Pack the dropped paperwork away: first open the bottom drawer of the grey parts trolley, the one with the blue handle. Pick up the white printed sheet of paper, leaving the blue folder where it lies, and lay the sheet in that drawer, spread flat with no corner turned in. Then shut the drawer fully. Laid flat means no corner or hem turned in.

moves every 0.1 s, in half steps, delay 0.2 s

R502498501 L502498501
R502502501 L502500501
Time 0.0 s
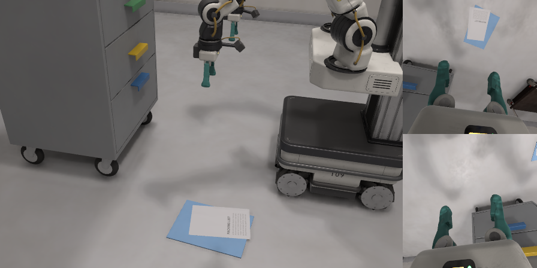C533 R543631638500600500477500403072e604531626 L514623517500600500477500403072e582533528

R500510500e500512500 L500510500e500512500
R501522498e500526500 L501522498e500526500
R501534498e500538500 L501534498e500538500
R502544501e497544500 L502542501e498544499
R502554501e494548500 L502554501e496548499
R502554501e494550500 L502554501e494548500
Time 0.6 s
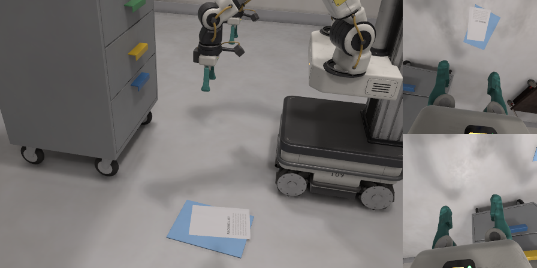C533 R543635637500600500477500403072e604536626 L514628517500600500477500403072e582537527

R500546500e497546500 L500546500e497546500
R500542500e500546500 L500542500e500546500
R501542498e500546500 L501542498e500546500
R503544500e500546500 L503544500e500546500
R502546501e499546502 L502544501e500546500
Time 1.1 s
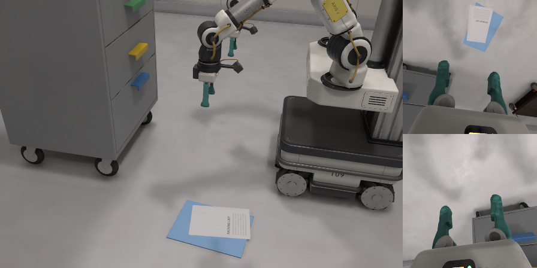C533 R543648638500600500477500403072e603548626 L514641517500600500477500403072e581549527

R502542501e500546500 L500540500e500546500
R500542500e500546500 L500540500e500546500
R500540500e500544500 L500540500e500544500
R500542500e499544502 L502542501e500544500
R502544501e498546499 L502544501e499546502
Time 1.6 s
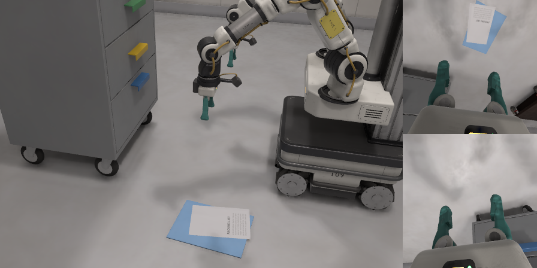C533 R543659638500600500477500403072e604559626 L514652517500600500477500403072e581560527

R502544501e498546499 L502544501e500546500
R500544500e500546500 L500542500e498546499
R501544498e499546502 L501542498e500546500
R501540498e502544501 L501540498e500546500
R500532500e506542500 L500534500e504542501
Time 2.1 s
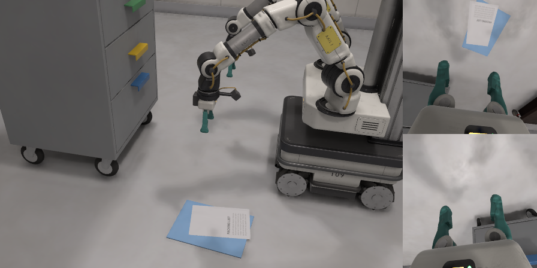C533 R543671638500600500477500403072e603570626 L514663517500600500477500403072e581572527

R500522500e504532498 L500522500e504532501
R502510501
hold
hold
hold
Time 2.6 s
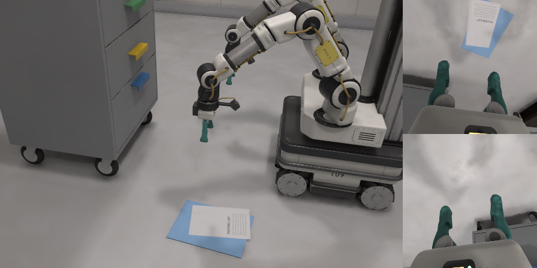C533 R543678638500600500477500403072e605579626 L514671517500600500477500403072e582580528

L502500501
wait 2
Re502502520
Re506502534
Re506504539
Re505504538
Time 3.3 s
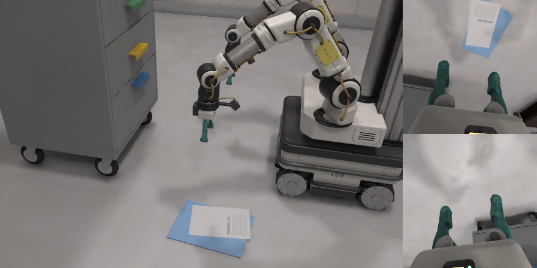C533 R543678638500600500477500403072e605579627 L514671517500600500477500403072e582580528

Re503506539
R496500499497502503500e503506534 L501504498500504500500
R485498496494506508500e502506523 L504514495500512500500
R475496492488510514500 L508524494500522500500
R465496492485514518500 L511536491500530500500
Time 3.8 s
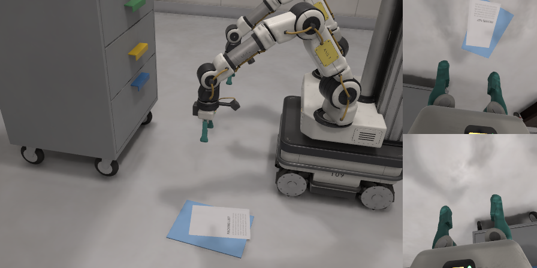C533 R543678638500600500477500403072e606580637 L514671517500600500476500403072e582580527

R458496488484518523500 L513544487500536500500
R452496486481520526500 L513548485499538502500
R452494486480520527500 L514548486499540502500
R451492487478520529500 L514550486500540500500
R451492487478520529500 L514550486502542501500
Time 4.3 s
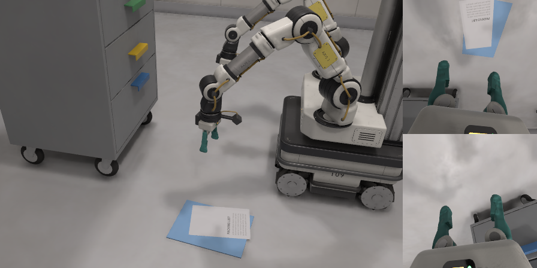C533 R533678635483598488466483407072e606581640 L517681514500600500452500412072e580583525

R451494487478522526500 L514548486502540501500
R449492489478522526500 L514548486500540500500
R449492489480522527500 L513548487500540500500
R451492487480520527500 L514550486499542502500
R451492487478520529500 L514550486499542502500
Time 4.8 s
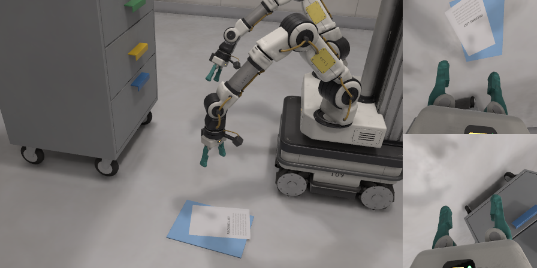C533 R522676632461589477457461419072e605584646 L520692511500600500427500432072e576587520

R451492490478520529500 L513548485500540500500
R451492490478522529500 L513548485500540500500
R452492489480520527500 L513548485499540502500
R452492489480520527500 L514548486499540502500
R451490490480520527500 L514552486500540500500
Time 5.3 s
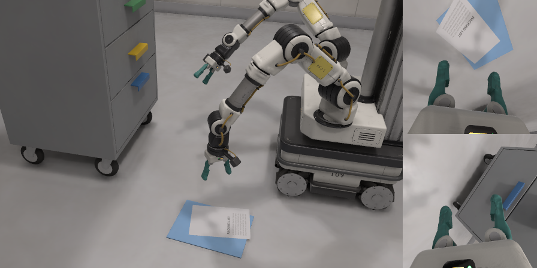C533 R508675629435571472456435438072e603591655 L523707507500600500406500466072e572593514

R451490490478522529500 L514558486500540500500
R452492489478522529500e482580543 L513570487500536500500
R452492489480522527500 L509586489502530501500
R451490490480520527500 L506590492500520503500
R452490491478520529500 L503574497499510502500
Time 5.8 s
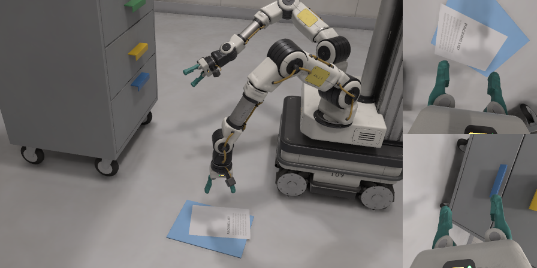C533 R496673626417549475463417458072e600607667 L527722503501600500400501500072e567603508

R454492490478522529500 L500546500
R454492490478522529500 L500520500
R454490490478520529500
R454490490478520529500
R449492489480520527500
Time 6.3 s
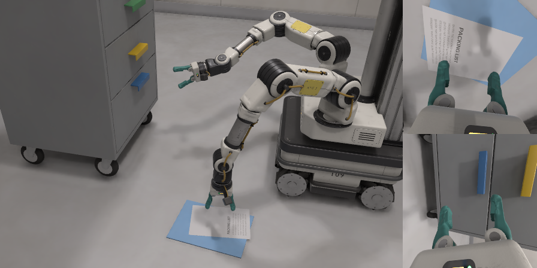C533 R484671624405527483477405478072e595628670 L527737503500600500400500509072e562615506

R437494491482518524500
R429496495486516520500
R426496495491510514500
R429498498495504506500
R432498498
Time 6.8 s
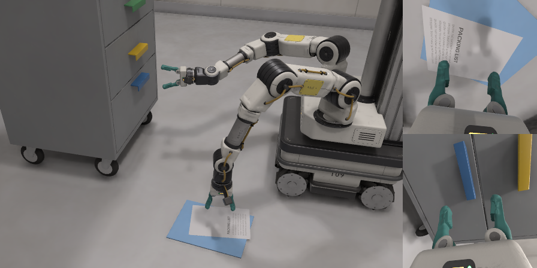C533 R468669622400503498497400498072e586646660 L527738503500600500400500509072e562615506

R438498500499500502500
R447498498
R463500498
hold
hold
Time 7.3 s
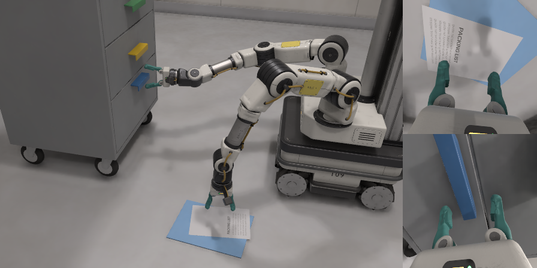C533 R451669623400500500500400501072e577650641 L527738503500600500400500509072e562615506

R501498498
hold
hold
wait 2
R503496500 L500496500
hold
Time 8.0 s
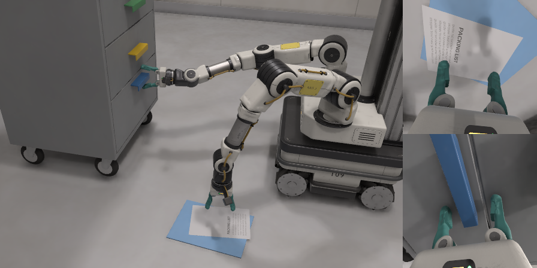C533 R449669623400500500500400500072e576650636 L527738503500600500400500509072e562615506

R503496500
hold
hold
R500496500500500500460
R500496500500500500460
R502498501500500500460
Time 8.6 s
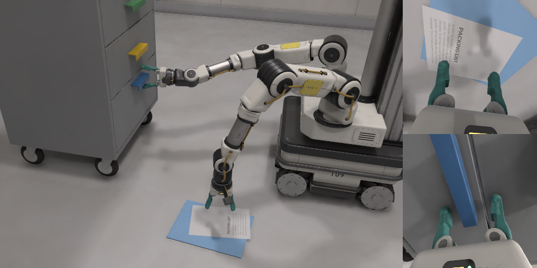C533 R449669622400500500500400500072e576650637 L527737503500600500400500509072e562615506

hold
R503498500
R503496500500500500460
R502496501500500500463
hold
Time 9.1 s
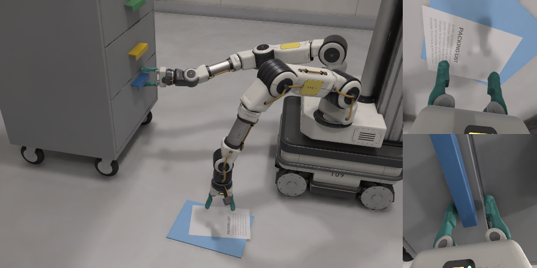C533 R449669622400500500500400500037e576650637 L527737503500600500400500509072e562615506

hold
hold
hold
hold
R503492500
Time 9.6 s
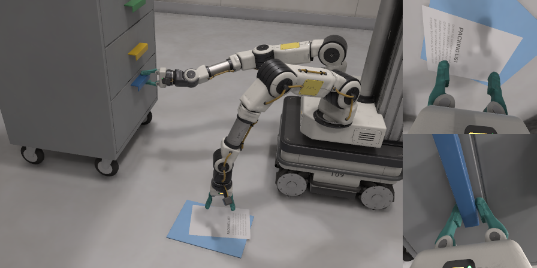C533 R449669622400500500500400500019e576650637 L527737503500600500400500509072e562615506

R514492496
R529492493
R552492488
R569492483
R583492478
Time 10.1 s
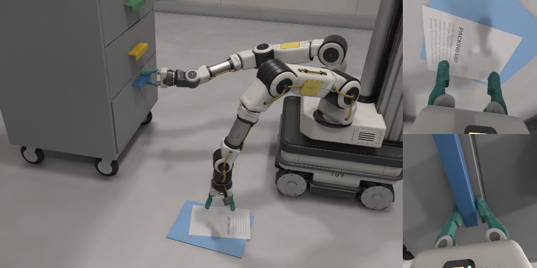C533 R450669622400499500501400499019e577650641 L527737502500600500400500509072e562615506

R589492478
R596492476
R596492476
R594492475
R594492475
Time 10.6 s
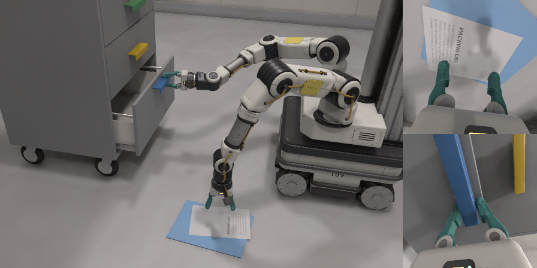C533 R474669617400499500501400499019e587648661 L527737502500600500400500509072e562615506

R594492475
R597492474
R598492473
R598492473
R597492474
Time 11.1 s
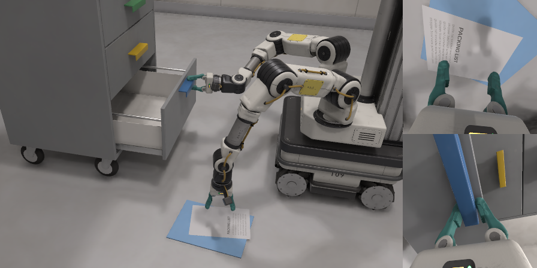C533 R497669612400499500501400499019e596646671 L527737503500600500400500509072e562615506

R598492473
R589492475
R578494479
R559494482
R543494486
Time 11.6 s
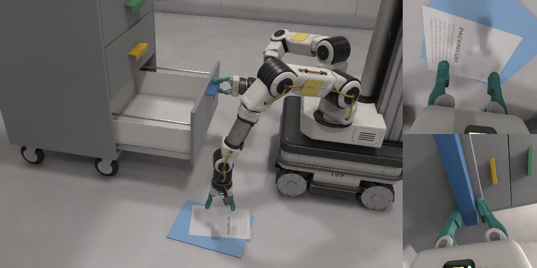C533 R522669606400499500501400499019e602647676 L527737503500600500400500509072e562615506

R523494491
hold
hold
hold
L500512500
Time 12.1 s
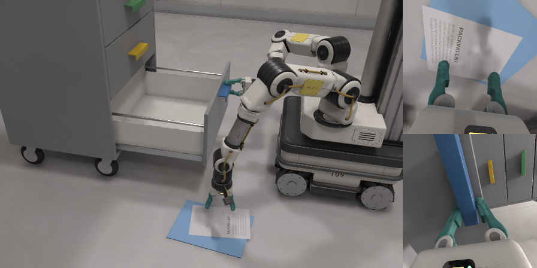C533 R534669603400499501501400499019e603648676 L527737503500600500400500509072e562615506

L502528501
L502538501
L503542500
L503542500
L502542501
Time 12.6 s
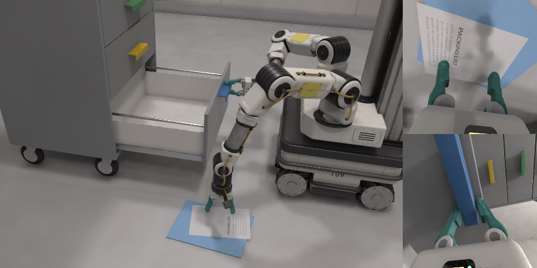C533 R534669603400499500501400499019e603648676 L528742503500600500400500509072e561619506

L502536501
L502526501
L502514501
hold
hold
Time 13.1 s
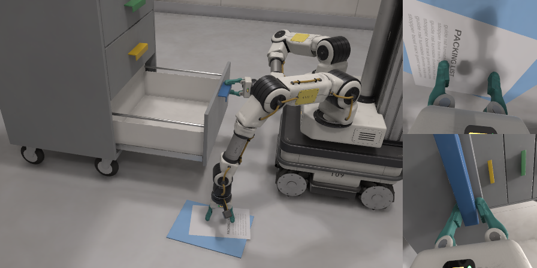C533 R534669603400499500501400499019e603648676 L528752503500600500400500509072e559628506

L500502500500500500490
L500502500500500500490
L500502500500500500490
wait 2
L502502501500500500490
L502502501500500500490
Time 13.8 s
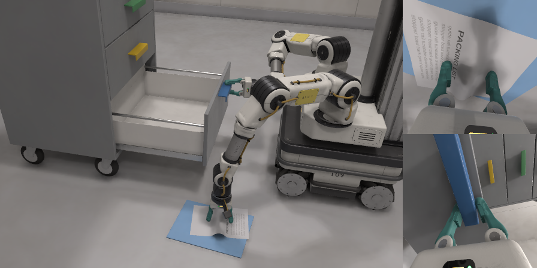C533 R534669603400499500501400499019e603648676 L528752503500600500400500509063e559628506

L502504501500500500490
L502502501500500500490
L503502500500500500490
L503502500500500500490
L502502501502500501490
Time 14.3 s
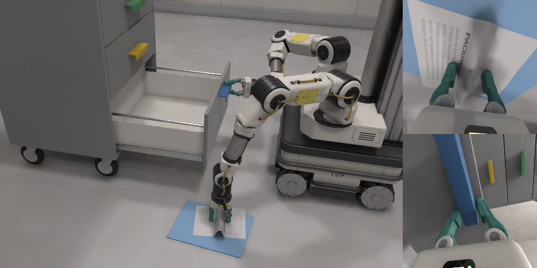C533 R534669603400499500501400499019e603648676 L528752503500600500400500509040e559628506

L502502501500500500490
L500502500500500500496
hold
L500500500
hold
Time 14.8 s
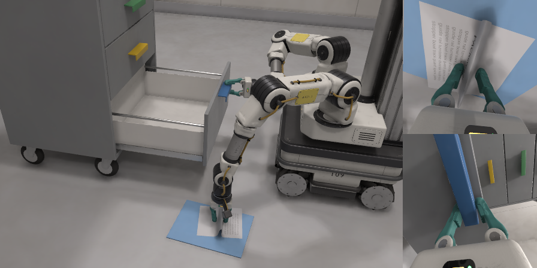C533 R534669603400499500501400499019e603648676 L528752503500600500400500509022e559628506

hold
L500484500
L500464500
L500444500
L500432500
L500426500
L500428500
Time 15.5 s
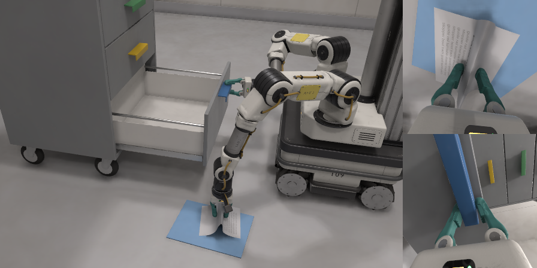C533 R534669603400499500501400499019e603648676 L528744503500600500400500509022e560622506

L500442500
L500456500
L500476500
hold
hold
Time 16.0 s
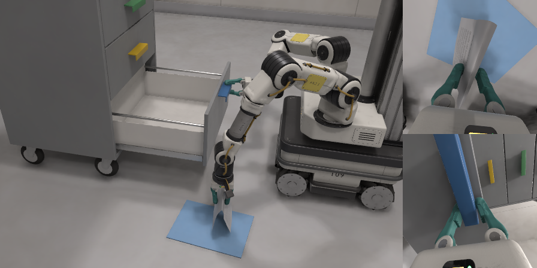C533 R534669603400499501501400499019e603648676 L528731503500600500400500509022e564609506

hold
hold
hold
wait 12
L492476504500492503500
L482452506503484505500
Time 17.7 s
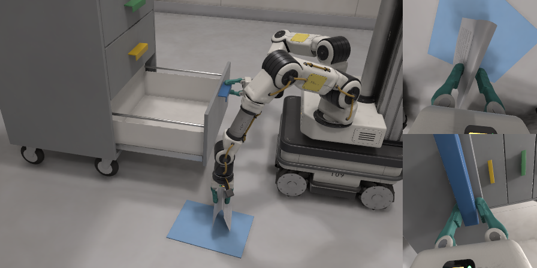C533 R534669603400499500501400499019e603648676 L528730503500600500400500509022e565608506

L470422508504474508500
L461406509504468511500
L454394511505464512500
L453390513505464512500
L453390513505462512500
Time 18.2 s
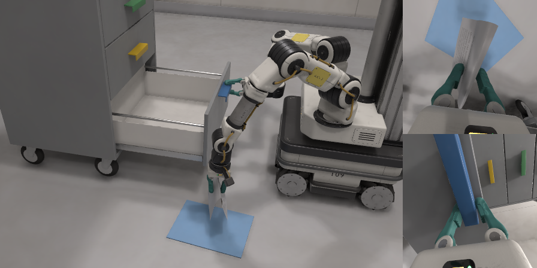C533 R534669603400499501501400499019e603648676 L523716504495600501400495493022e569600508

L453390513505462512500
L454388511505462512500
L454388511505462512500
L454390511505462512500
L453390513505462512500
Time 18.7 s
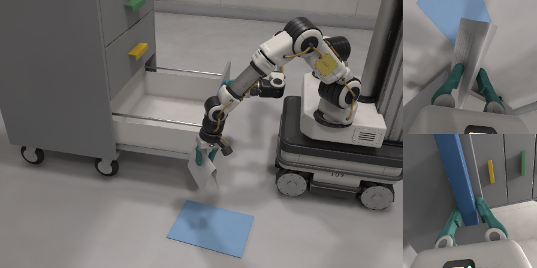C533 R534669603400499501501400499019e603648676 L511689507483599502409485461022e579586514

L454390514505464512500
L455390517505462512500
L453394528508462512500
L454404545509462511500
L458416566511464512500
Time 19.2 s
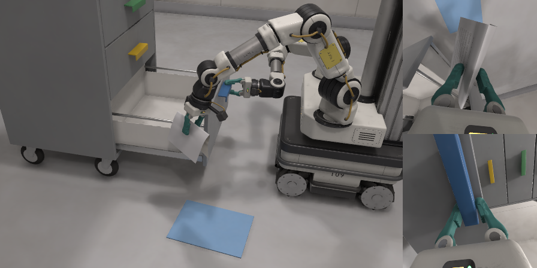C533 R534669603400499501501400499019e603648676 L499662511473596498429479433022e585580521

L462432583512468510500
L468454601514474509500
L474474612515480507500
L480488614515484507500
L483494616515484507500
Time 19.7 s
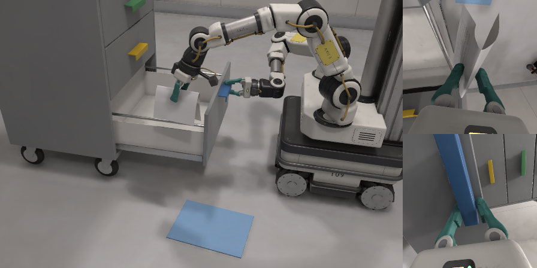C533 R534669603400499501501400499019e603648676 L489643528465594499453481413022e584579529

L485498618513486506500
L484498619513486506500
L485498618513486506500
L486504616515486504500
L488526610514488502500
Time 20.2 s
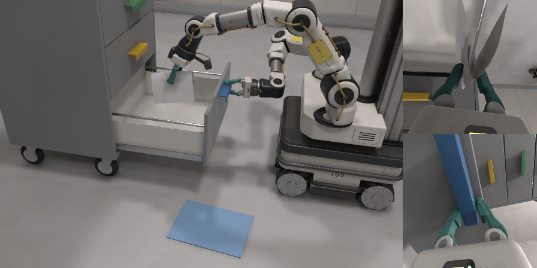C533 R534669603400499501501400499019e603648676 L485642555461592504465489407022e581581538

L491550594511490499500
L497580566507492495500
L502600535502496491500
L507614514499498486500
L510618501497500485500
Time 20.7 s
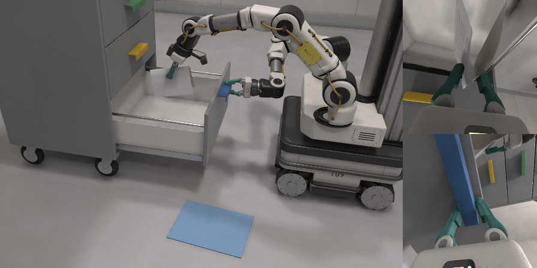C533 R534669603400499501501400499019e603648676 L481651583460591509477499403022e574589548

L512616495497500482500
L514616493495500481500
L514612496495500481500
L514604496495500481500
L511592496497500485500
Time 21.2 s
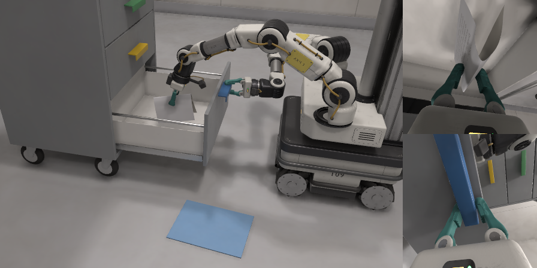C533 R534669603400499500501400499019e603648676 L484681584474596506478500403022e565602552

L510578498498500490500
L507568498498500493500
L504562498
L504554498500500497500
L503542500500500497500
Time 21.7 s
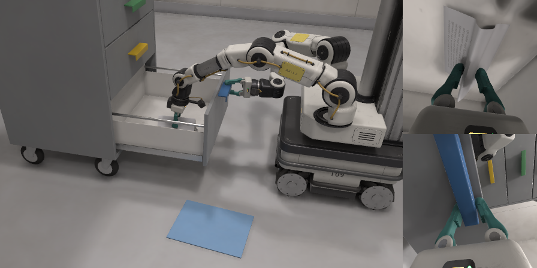C533 R534669603400499500501400499019e603648676 L486703584486599503478500403022e558617554

L503522500
hold
L500498500
hold
hold
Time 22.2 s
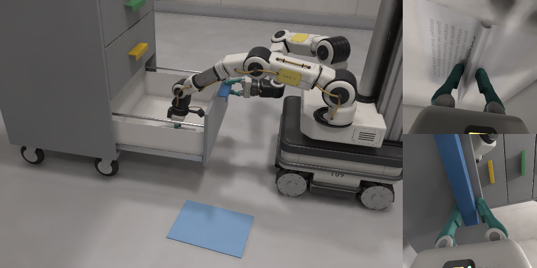C533 R534669603400499500501400499019e603648676 L487713583488599503478500403022e557624555

hold
L501496498500500500540
L501496498500500500540
L501498498500500500540
L500498500500500500540
L500498500500500500540
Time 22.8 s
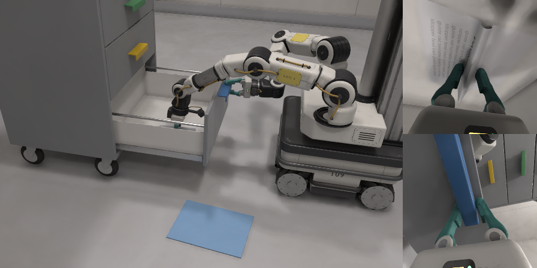C533 R534669603400499500501400499019e603648676 L487713583488599502478500403022e557624555

L500498500500500500540
hold
hold
hold
hold
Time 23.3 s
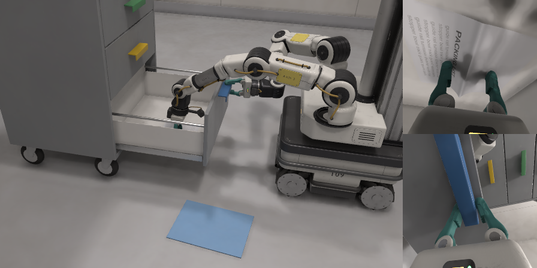C533 R534669603400499500501400499019e603648676 L487713583488599502478500403062e557624555

hold
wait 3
L500486500502500501500
L500464500502500504500
L496436502502500507500
L493410502502500510500
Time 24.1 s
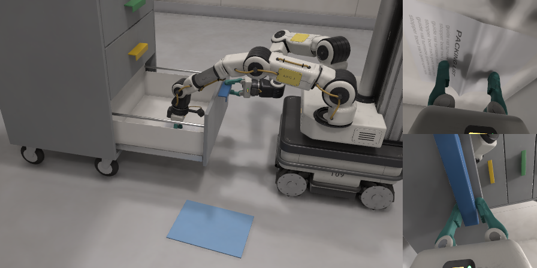C533 R534669603400499500501400499019e603648676 L486711583488599503478500403072e557624555

L490394502503500515500
L489386501505500519500
L487384503505500522500
L487382503506500521500
R494492498 L489384504505500519500
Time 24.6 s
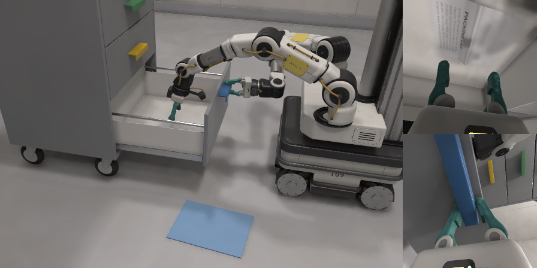C533 R534669603400499500501400499019e603648676 L484688584475597506478500403072e562607553

R480494502 L490386502503500515500
R458494507 L494384498503500515500
R439494511 L496386489504500514500
R423494517 L506400468504500511500
R411494519 L517420439502500507500
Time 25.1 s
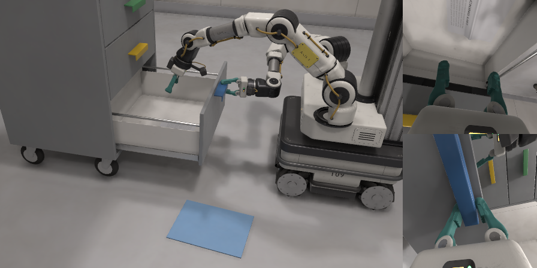C533 R529669604400499500501400499019e603647676 L482659584460591509478500403072e571592550

R401494522 L529446415500500506500
R398494522 L534468403
R401494522 L531482414
R403494523 L524490434
R403494523 L516494459
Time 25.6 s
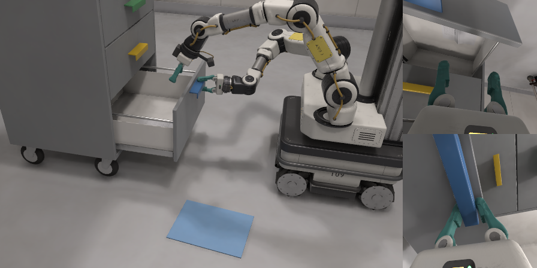C533 R504669610400499500501400500019e598645673 L487643567455589510478500403072e583580541

R403494523 L508498481
R403496523
R404496524
R405496523
R407496524 L501498498
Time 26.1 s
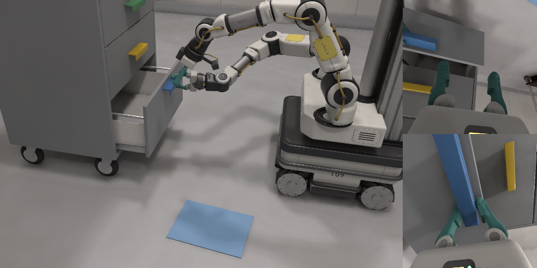C533 R478669616400499500501400500019e589645664 L490643560455589510478500403072e588577538

R417496522
R429496519
R447496516
R463496510
R471496510
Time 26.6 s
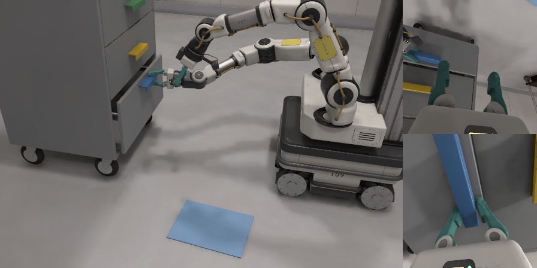C533 R455669621400499500501400499019e579647648 L490643559455589510478500403072e588577538

R475496508
R484496507
R495496503
hold
hold
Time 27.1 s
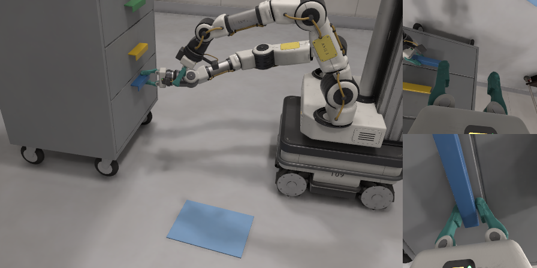C533 R449669622400499500501400499019e576649636 L490643559456589510478500403072e588577538

hold
R500496503497502497540
R500496503497502497540
R500496503497502497540
R500496503497502497540
R500498503498500496540
R500502500500500497532
hold
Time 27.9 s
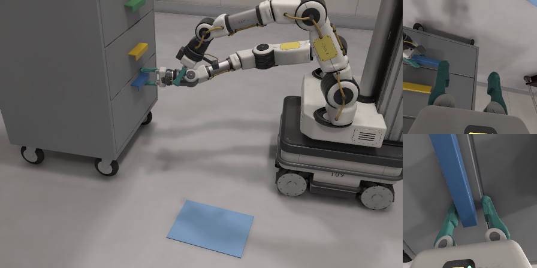C533 R449669623400499500501400500053e575649636 L490642559455589510478500403072e588577538

R501498498
hold
hold
R511498499
R528498498
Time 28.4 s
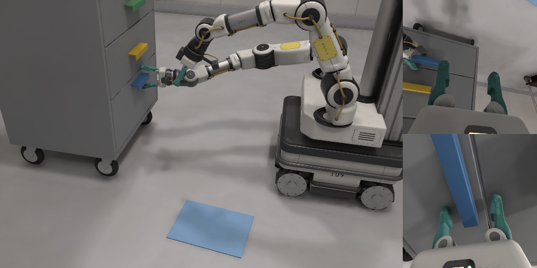C533 R449669623400500500500400500072e575649635 L490643559456589510478500403072e588577538

R551496496
R576496493
R590498492
R593498492
R580498492
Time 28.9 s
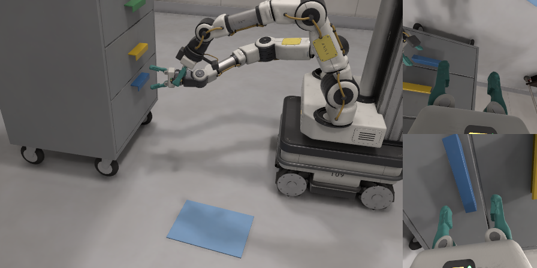C533 R460669622400500501500400500072e580646650 L490643559456589510478500403072e588577538

R559498495e529502540
R537498497
hold
R504496498
hold
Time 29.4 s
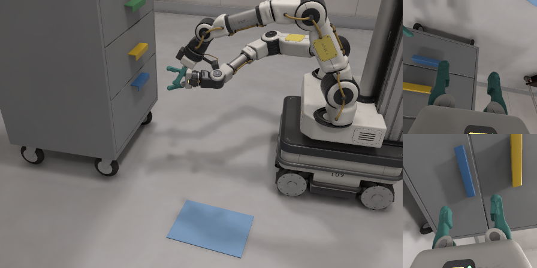C533 R476669621400501501499400500072e588644664 L490643559456589510478500403072e588577538

hold
hold
hold
hold
hold
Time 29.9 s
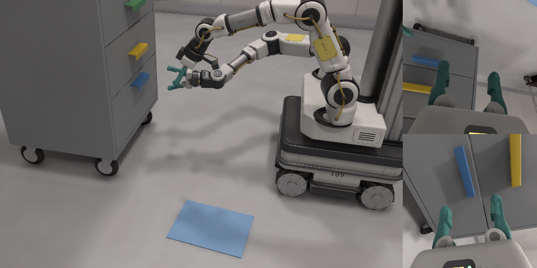C533 R476669621400500500500400500072e588644664 L490643559456589510478500403072e588577538

hold
hold
hold
hold
hold
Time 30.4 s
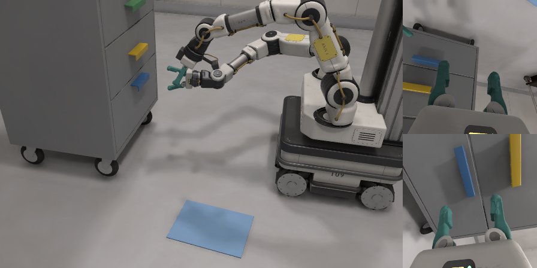C533 R476669621400500500500400500072e588644664 L490643559456589510478500403072e588577538

done
